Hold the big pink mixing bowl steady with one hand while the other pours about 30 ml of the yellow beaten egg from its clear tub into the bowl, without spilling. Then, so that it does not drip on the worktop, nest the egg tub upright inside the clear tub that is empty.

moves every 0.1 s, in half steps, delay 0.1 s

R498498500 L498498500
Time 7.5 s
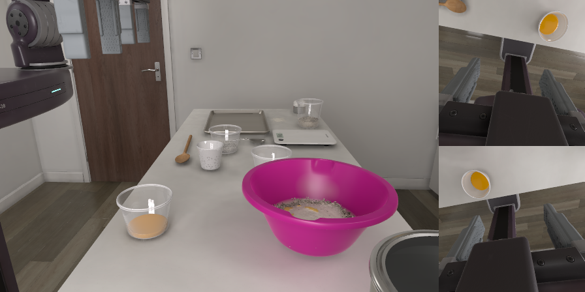C519 R457507366499600499491499400094e398415370 L453505443499600500491500400094e397413462

R504506500502504498500 L500506498498504500500
R514516499506508496495 L504518492496508498492
R530532497512514493500 L511536484494516496500
R544544494518522489497 L517552477492526494495
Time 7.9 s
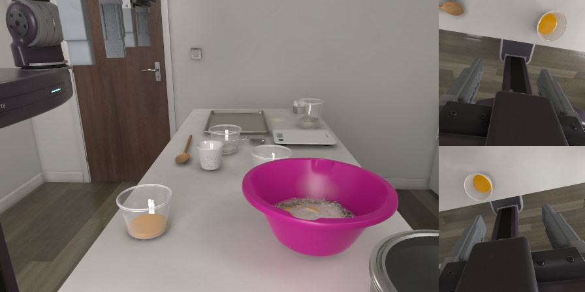C519 R459509366501600503487503401089e400415370 L454508442500600498487498401086e398413462

R552554492521526487500 L521562473490530492500
R554556492521526487497 L521566471488532490494
R552556494521526487500 L519566473488532490500
R552554494523526485497 L519566473488532492494
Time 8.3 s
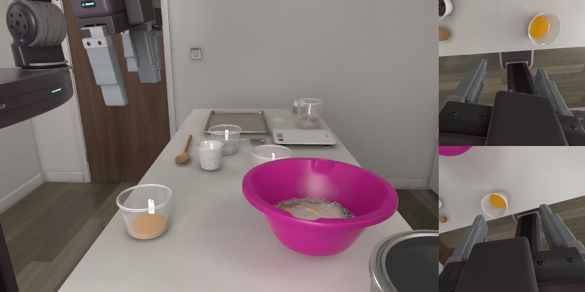C519 R470521365511598516470519406083e410419366 L459521436504599491466493406075e407415459

R552554492523526485500 L519564473488532492500
R552554492521528485496 L519564473488532490495
R554554492521528485500 L519564471486532489500
R552552490521528485497 L517564473488530491494
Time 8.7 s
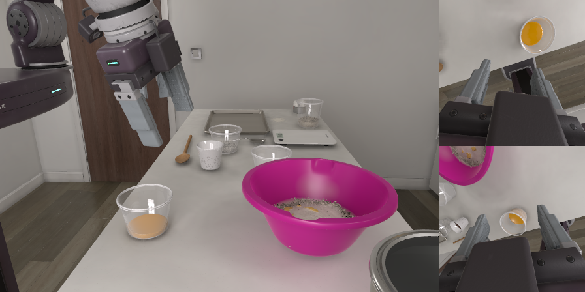C519 R482533364524593528456536418076e422427360 L463536430507598482444489418064e420421454

R554554492523528485500 L519568473488530490500
R556558496523526487496 L517572469488532490495
R558562500521526487500 L517576467488532492500
R562568507521528485496 L516582465488530492496
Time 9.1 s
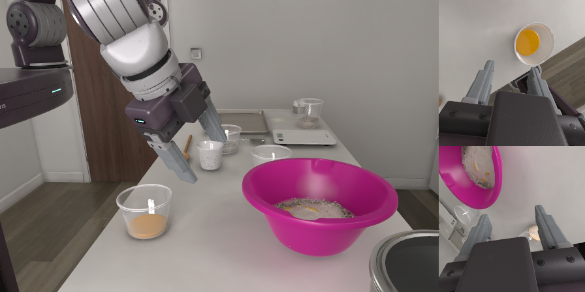C519 R494545362538585537445552435069e432438354 L467551424507596473427486433053e432432450

R561568517519526485500 L513582467488526492500
R557566524516520489500 L509578468490520492500
R545552524512514491500 L505560474492514494500
R529536517506510492500 L501540484496508496500
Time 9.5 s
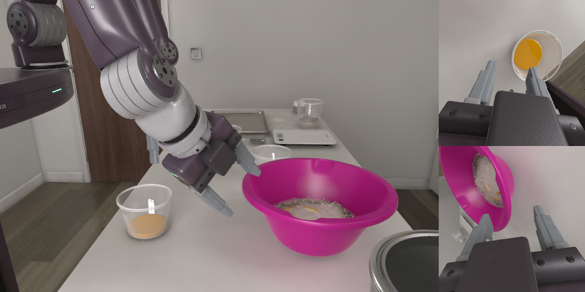C519 R507559366550577540440564452065e442454353 L470568417505594465416486448049e439449447

R513518513 L498520492498504496500
L498506498498502498500
R500496504500502498500 L498498500
R500496502
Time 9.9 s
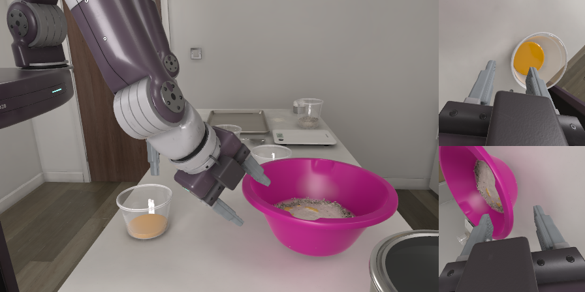C519 R510563368553575540440566455065e445461354 L470572415506593464414486451049e440455446

hold
hold
hold
R496498502
R496496502
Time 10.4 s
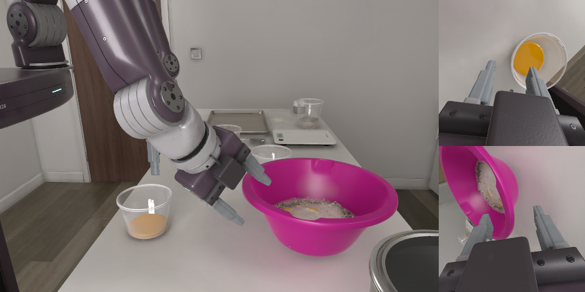C519 R510563368554575540440567455065e445461354 L470572415506593464414486451049e440455446

R496496502 L496498502
hold
hold
R500500502500500500493 L498500500500500500493
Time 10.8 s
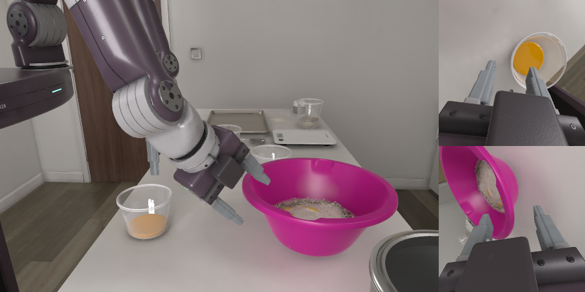C519 R510563368554574540440567455065e445460354 L470572415506593464414486451049e440455446

R508510510500498500500 L500512494
R517522519500498500489 L501528486500500500488
R527534525500498500500 L503542478
R533538525500496500496 L503548476500500500497
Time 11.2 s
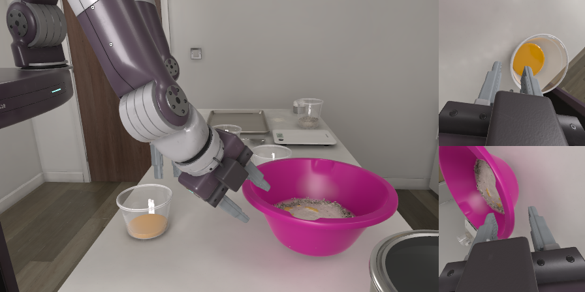C519 R512565370553575540441567455050e447463355 L470575413505593464414486451033e441457444

R525532521 L503538480
R515520515 L501524488
R506506508 L496510496
R498500504
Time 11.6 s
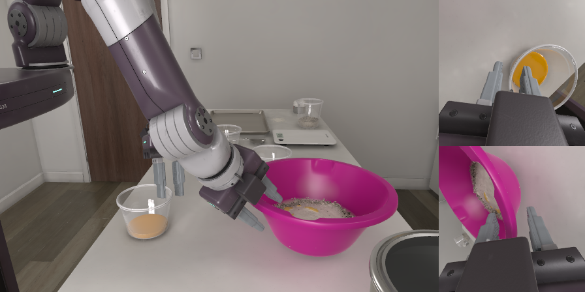C519 R518572374552575541441566454046e451471357 L471584409505593464414486451030e443465441

hold
R498498502500500500460 L500498502500500498470
R500498502500500500460
R500498502500500500460
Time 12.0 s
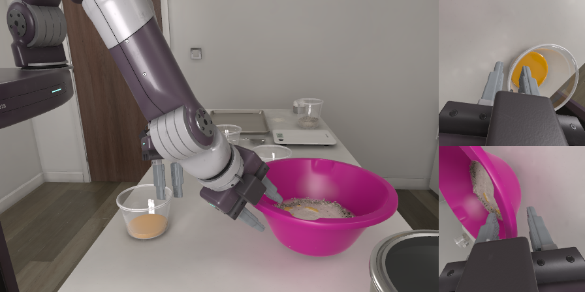C519 R518573374552575541441567454046e451471357 L471584409505593464414486451027e443466441

hold
hold
hold
hold
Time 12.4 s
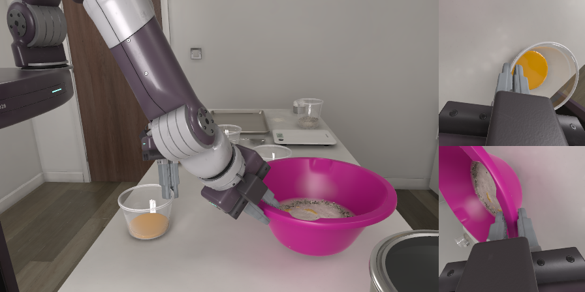C519 R518572374552575541441567454020e451471357 L471584409506593464414487451006e443466441

hold
hold
L500484500
L504462500
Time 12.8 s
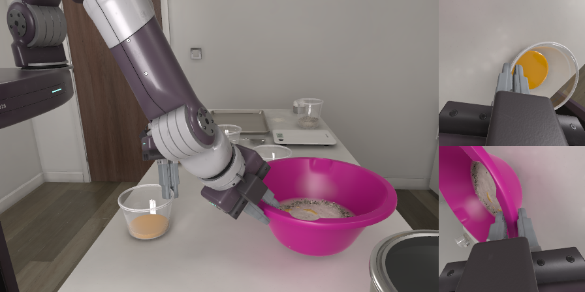C519 R518572374552574541441567454020e451471357 L471584409506593464414486451006e443466441

L510432500
L516412501500500498500
L528404499502500496500
L542406498504502494500
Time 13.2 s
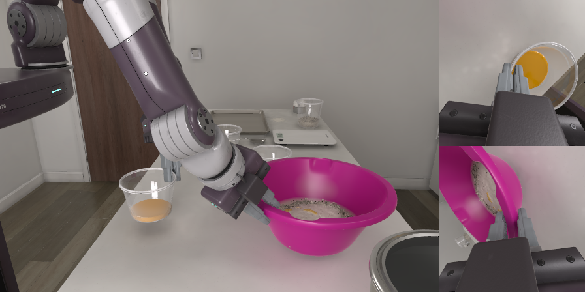C519 R518572374553574541441567454021e451471357 L474571409507593464414488451005e441455442

L562416497506502490500
L576426497507502488500
L584434496507502486500
L588438496509502484500
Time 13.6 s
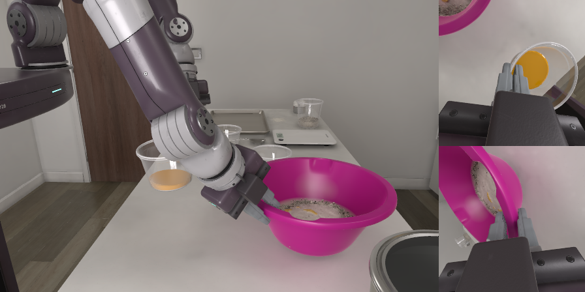C519 R518572374553574541441567454021e451471357 L486554408512594468412495452005e441443443

L592444496511502480500
L596452494511502476500
L600460492511502472500
L602470492513502469500
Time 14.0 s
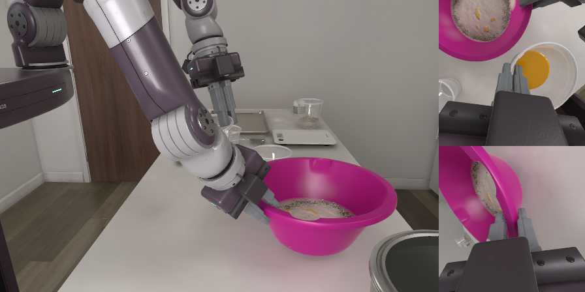C519 R518572374552574541441567454021e451471357 L506543407523594474412509454005e444442442

L602476492515504467500
L603480490516504465500
L601486490516502465500
L599488490516502465500
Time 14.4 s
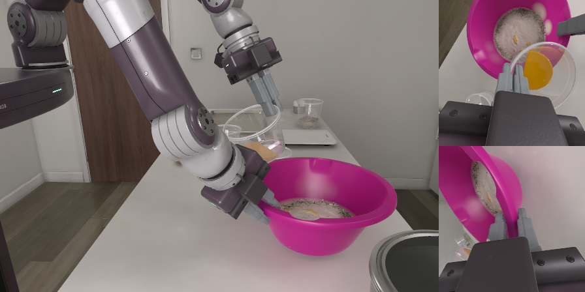C519 R518572374552574541441567454021e451471357 L528538405543589483415533459005e449449438

L595492490515502467500
L588494492513502467500
L574498493511502470500
L558498494509500476500
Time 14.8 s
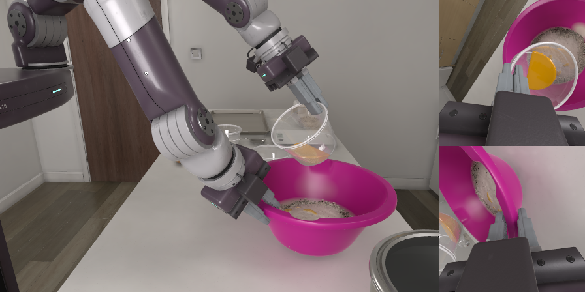C519 R518572374552574541441567454021e451471357 L549537403562578492425556465005e455462434

L538498496507500484500
L522498499502500490500
L508498500
L500498502500502498500
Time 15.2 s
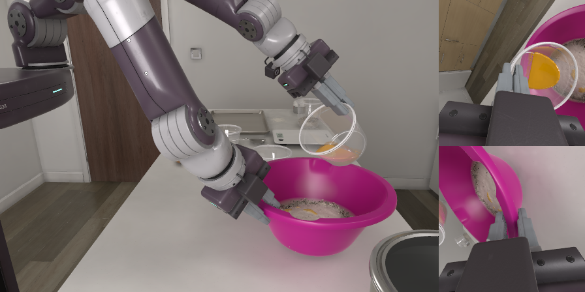C519 R518572374552574541441567454021e451471357 L558537402571570495432566468005e458472432

L496498502
hold
hold
hold
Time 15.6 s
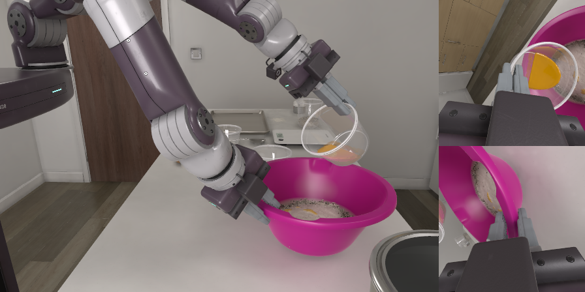C519 R518572374552574541441567454021e451471357 L559537402571570495432567469005e458472432

hold
hold
hold
hold
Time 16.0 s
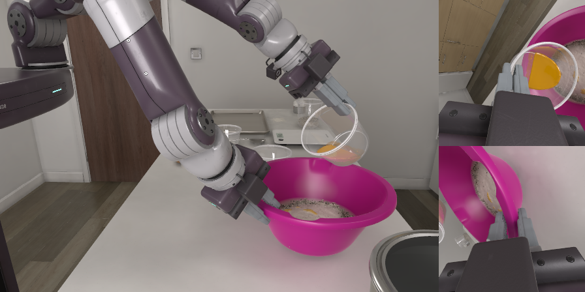C519 R518572374552574541441567454021e451471357 L559537402571570495432567469005e458472432

hold
hold
L490498502504498492500
L486498499507498484500
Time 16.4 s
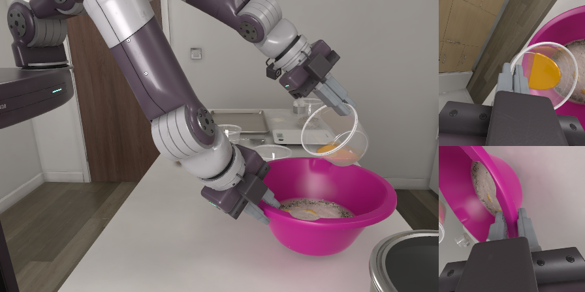C519 R518572374552574541441567454021e451471357 L559537402571570495432567469005e458472432

L480498495511500478500e483494485
L476498491513500475500
L476500491513500473500
L476500491511500470500
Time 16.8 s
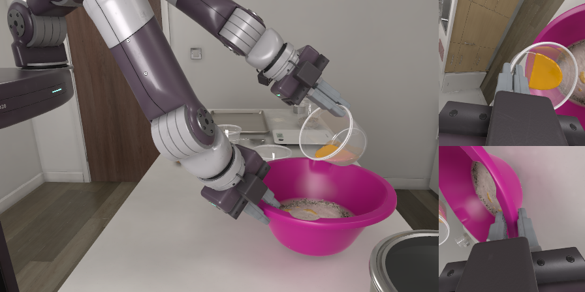C519 R518572374553574541441567454021e451471357 L556537401581559500443578474005e454471430

L476502493511500472500
L478502493511500474500
L482504493509500480500
L486504495505500486500
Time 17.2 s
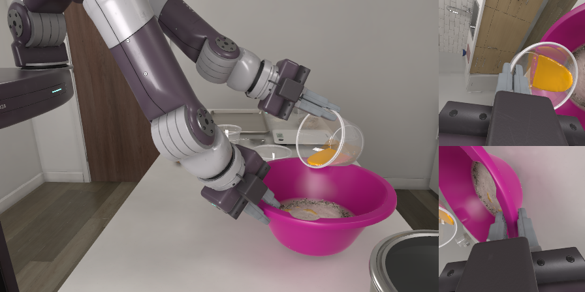C519 R518572374553574541441567454021e451471357 L551538399591542504459590482005e448477427

L492500500502500492500
L496498502
hold
hold
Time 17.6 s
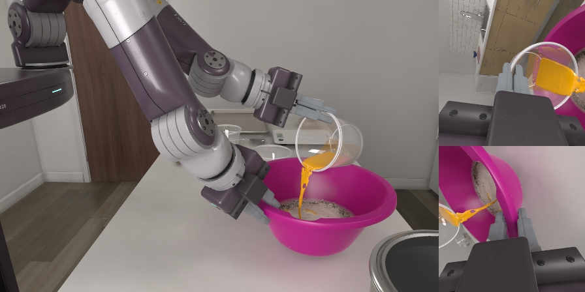C519 R518572374553574541441567454020e451471357 L550538398593536505465593484005e446480427

hold
hold
hold
hold
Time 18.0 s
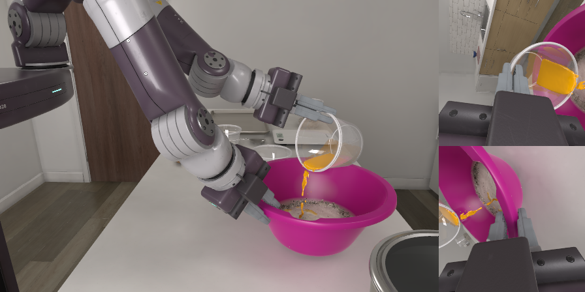C519 R518572374553574541441567454020e451471357 L550538398593536505465592484005e446480427

hold
hold
hold
hold
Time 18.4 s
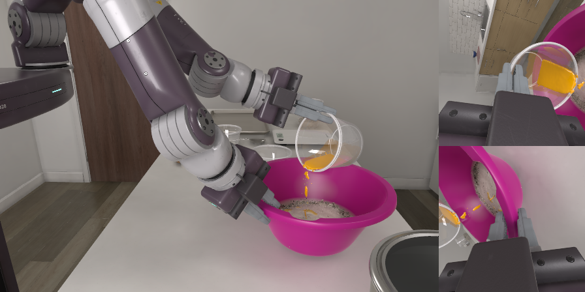C519 R518572374553574541441567454020e451471357 L550538398593536505465592484005e446480427

hold
hold
hold
L498498502500500502500
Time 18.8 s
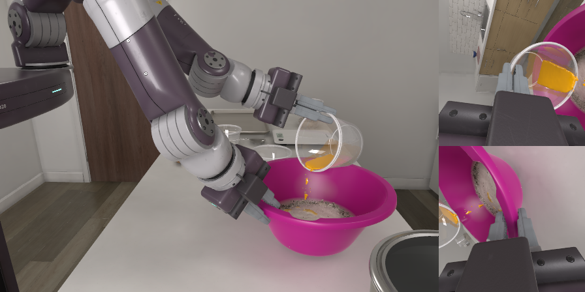C519 R518572374553574541441567454020e451471357 L550538398593536505465592484005e446480427

L502494504498500508500
L510492508493500514500
L517492513489500524500
L521492517487500529500
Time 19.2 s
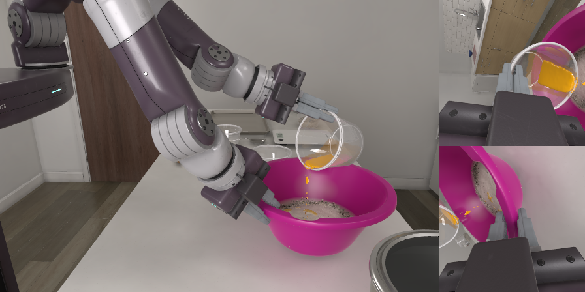C519 R518572374553574541441567454020e451471357 L550538398592539505462591483005e448477427

L523492515485500531500
L521494513485500531500
L516494511487500527500
L512494510489500522500
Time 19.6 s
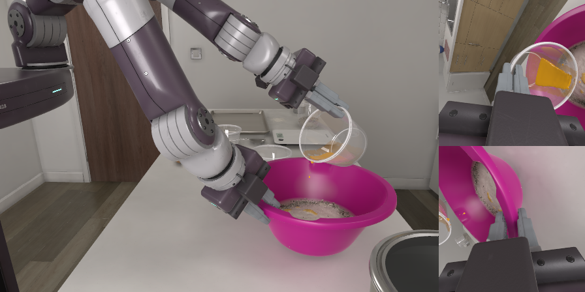C519 R518572374552574541441567454020e451471357 L556537401580560500442577473005e454471430

L508496506493502516500
L502498504496502510500
hold
L498496502498500500500
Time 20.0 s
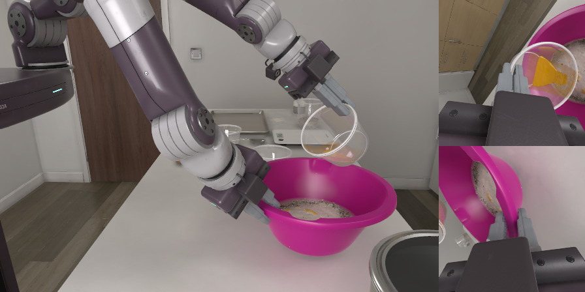C519 R518572374552574541441567454020e451471357 L559537402572570496433567470005e458471432

hold
hold
hold
hold
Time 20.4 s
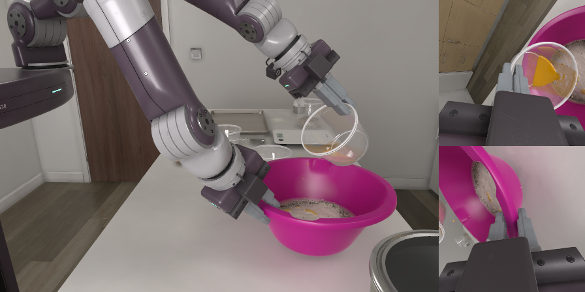C519 R518572374552574541441567454020e451471357 L559537402571570495432567469005e458471432

hold
hold
hold
hold
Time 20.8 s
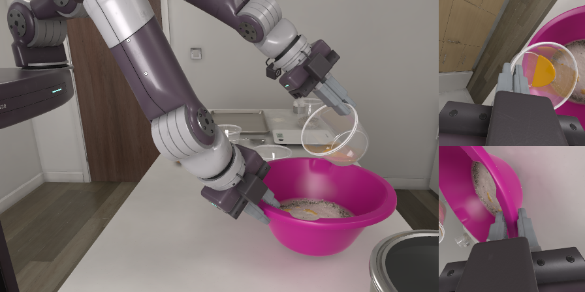C519 R518572374552574541441567454020e451471357 L559537402571570495433567469005e458471432

hold
hold
hold
hold
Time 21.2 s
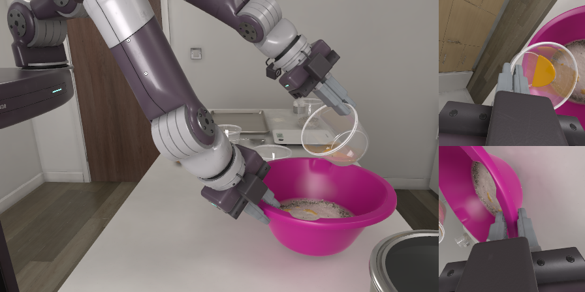C519 R518572374552574541441567454020e451471357 L559537402571570495433567469005e458471432

hold
hold
hold
hold
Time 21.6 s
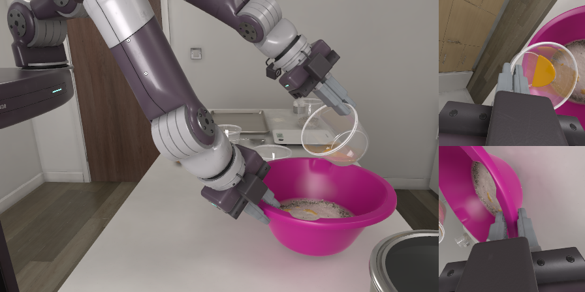C519 R518572374552574541441567454020e451471357 L559537402571570495433567469005e458471432

hold
hold
hold
R498498502500500500500
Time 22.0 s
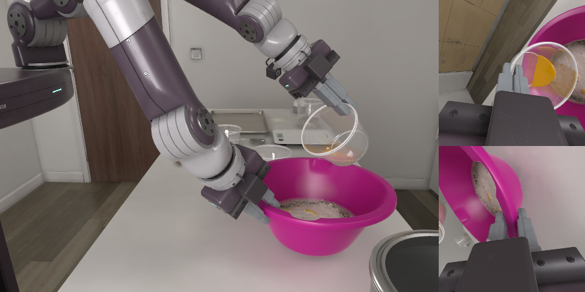C519 R518572374552574541441567454020e451471357 L559537402571570495433567469005e458471432

hold
hold
hold
R498498502
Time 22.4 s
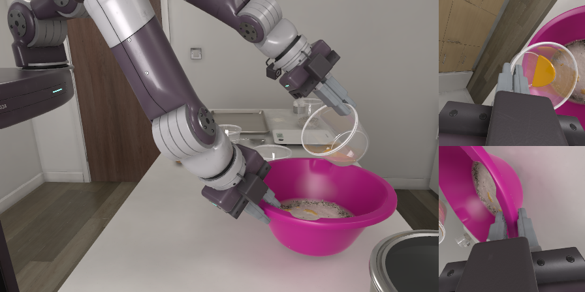C519 R519572374552574541441567455021e451471357 L559537402571570495432567469005e458471432

hold
hold
hold
R496498502500500500531 L493498514498496504500
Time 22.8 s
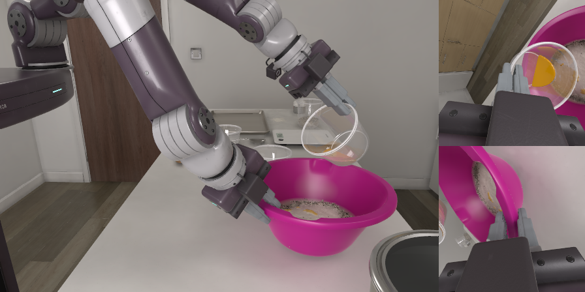C519 R519572374552574542441567455021e451471357 L559537402571570495432567469005e458471432

L493498528494492510500
L490498546489486518500
L487498562485482525500
L485500569483480527500
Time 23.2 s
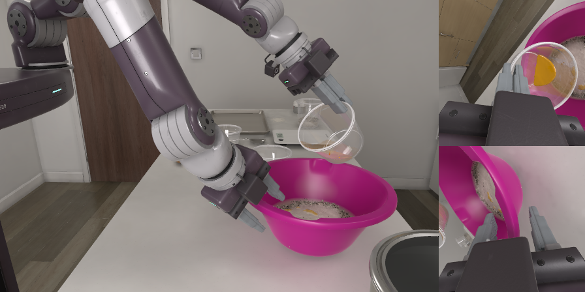C519 R518572374552574542441567455052e451471357 L558537407567574496430561462005e459470435

L483500569483478525500
L479502571483474523500
R496496500 L479502573481472521500
R490490494498498498500 L477506577481470519500
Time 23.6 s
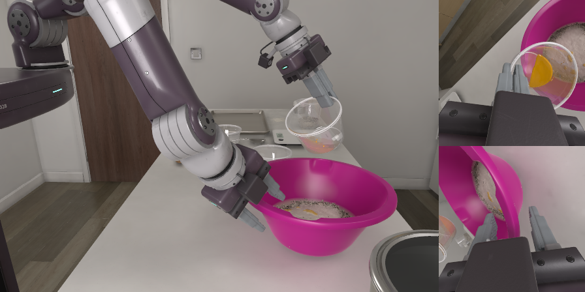C519 R518572374552574542441567455052e451471357 L555537421553585496429542444005e461466443

R481480487498498498504 L475508577483470517500
R469464479 L473508577483470517500
R461448472500500500511 L473508575481470515500
R457442470 L471510575481468513500
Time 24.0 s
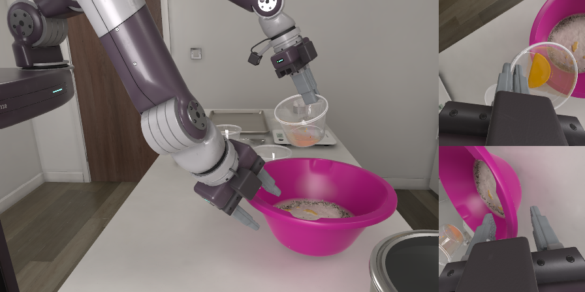C519 R515568371553574541442567454056e449467356 L551539437543590495439525425005e461462452

R459444470500500502503 L473512575483468513500
R469456477 L471518575483468513500
R481472487 L473524575484466509500
R490486496 L471530575484466507500
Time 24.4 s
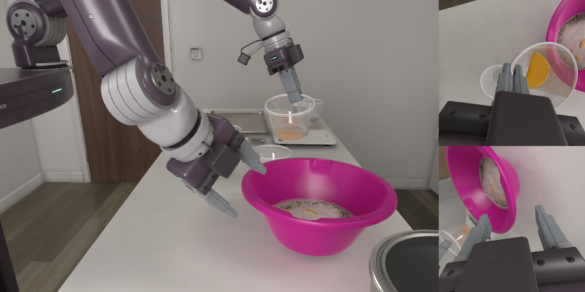C519 R507557366553574541442567454070e442456352 L545542452535593492456508410005e461460461

L469536575484466505500
R498498500 L467538573484466505500
L467538571486466503500
L471534563488470503500
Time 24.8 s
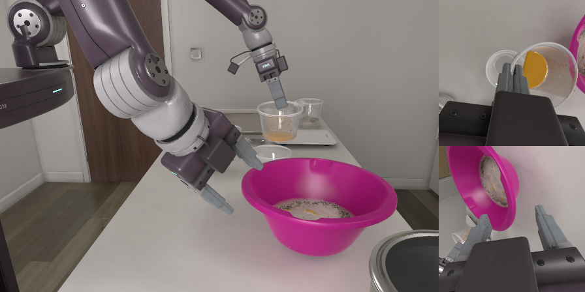C519 R506556365552575541441566454070e441454352 L539550468534593489481495402005e460459470

L476530553490476504500
L482520537492482502500
L489510522494488500500
L494502510
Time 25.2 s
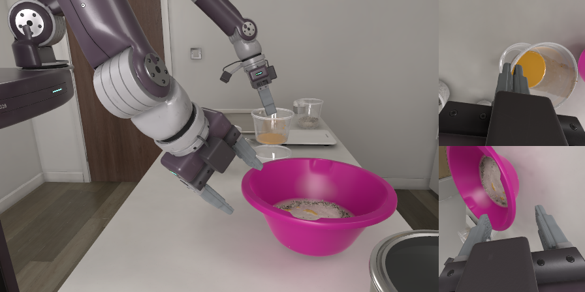C519 R506556365552575541441566454070e441454352 L535556479534593488499487401005e460460477

L496500502
hold
hold
hold
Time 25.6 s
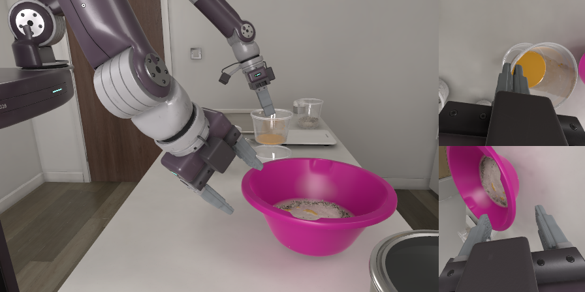C519 R506556365552575541441566454070e441454352 L534557480535593487501486401005e460460478

hold
L498496498
hold
hold
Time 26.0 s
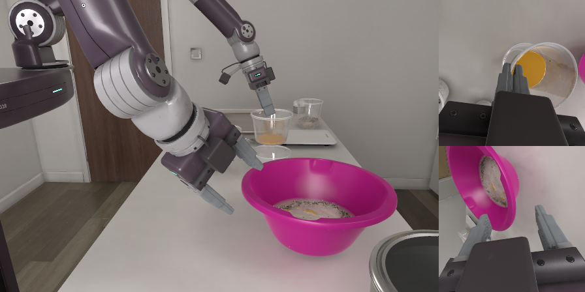C519 R506556365552575541441566454070e441454352 L534557480535593487501486401005e460460478

hold
L496512498
L496526496
L496544496
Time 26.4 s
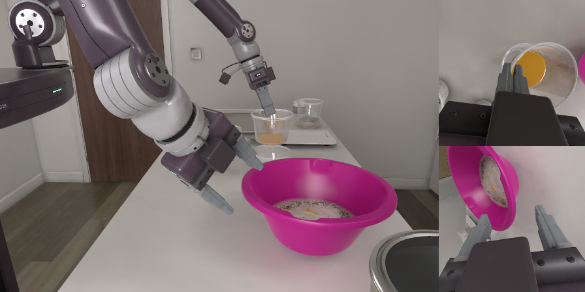C519 R506556365552575541441566454070e441454352 L534558480534593487501486401005e460461478

L498556498
L496562498
L498556500
L498544500
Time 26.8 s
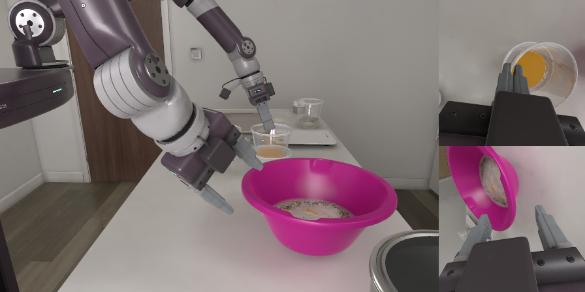C519 R506556365552575541441566454070e441454352 L534569479534593487501486401005e463469478

L496530500
L496516500
L496510500
hold
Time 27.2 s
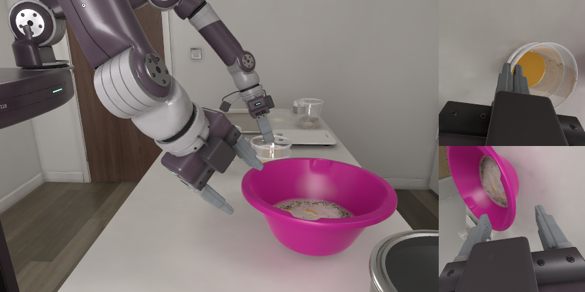C519 R506556365552575541441566454070e441454352 L534577479534593487501486401005e464474478

hold
hold
L498498500500500500523
hold
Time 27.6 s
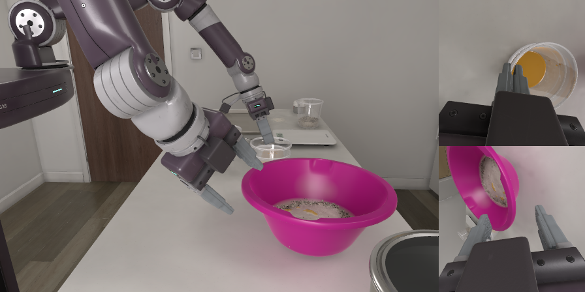C519 R506556365552575541441566454070e441454352 L534578479534593487501486401005e464475478

hold
hold
L496490500
L490478502
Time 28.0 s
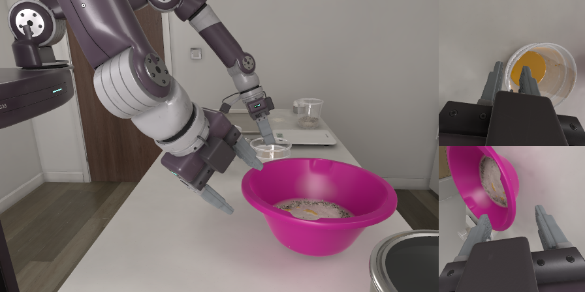C519 R506556365552575541441566454070e441454352 L534578479534593487501486401028e464475478

L484460505500500500509
L476442507
L472430509500500500524
L470426511
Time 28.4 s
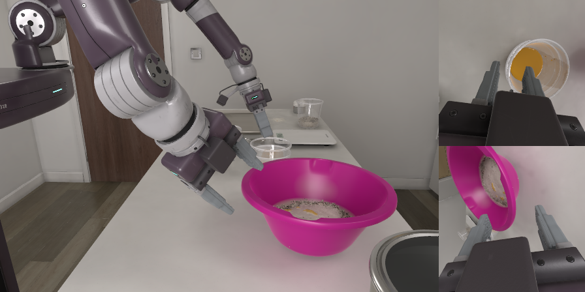C519 R506556365552575541441566454070e441454352 L532570480535593487501486401037e462468479

L474438509500500500509
L482458505
L488476503500500502500
hold
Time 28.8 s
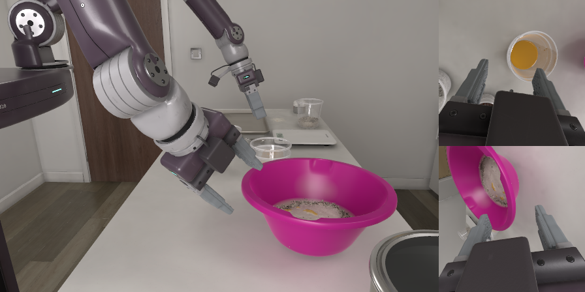C519 R506556365552575541441567454070e441454352 L527558482535593488501486401071e457456479

hold
hold
hold
hold
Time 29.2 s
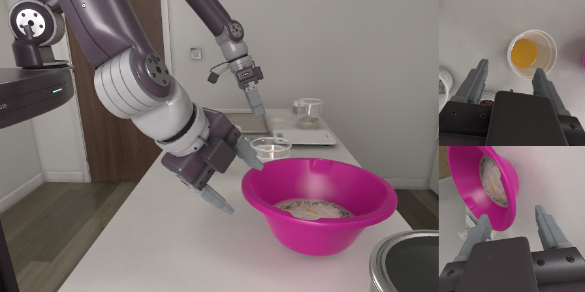C519 R506556365552575541441566454070e441454352 L526557482534593488501486401071e456455479

hold
hold
hold
hold
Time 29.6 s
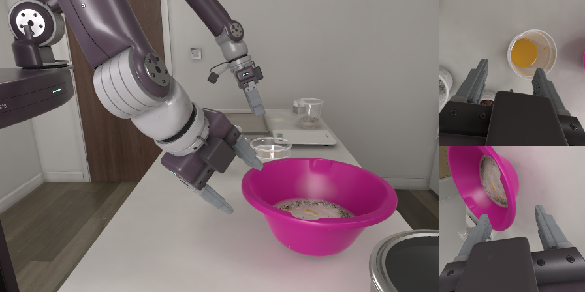C519 R506556365552575541441566454070e441454352 L526557482534593488501486401071e456455479

hold
hold
hold
hold
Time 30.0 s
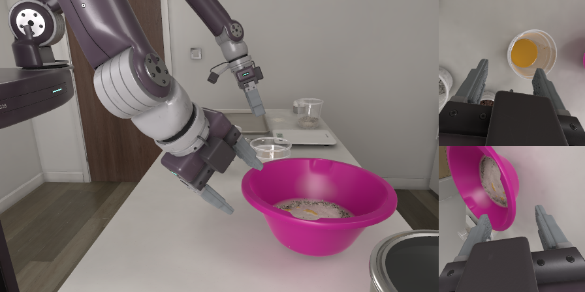C519 R506556365552575541441566454070e441454352 L526557482534593488501486401071e456455479

hold
hold
hold
hold
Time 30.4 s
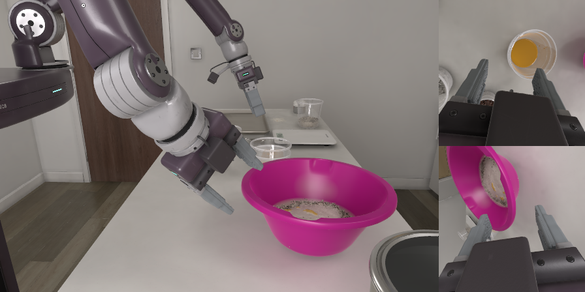C519 R506556365552575541441566454070e441454352 L526557482534593488501486401071e456455479

done
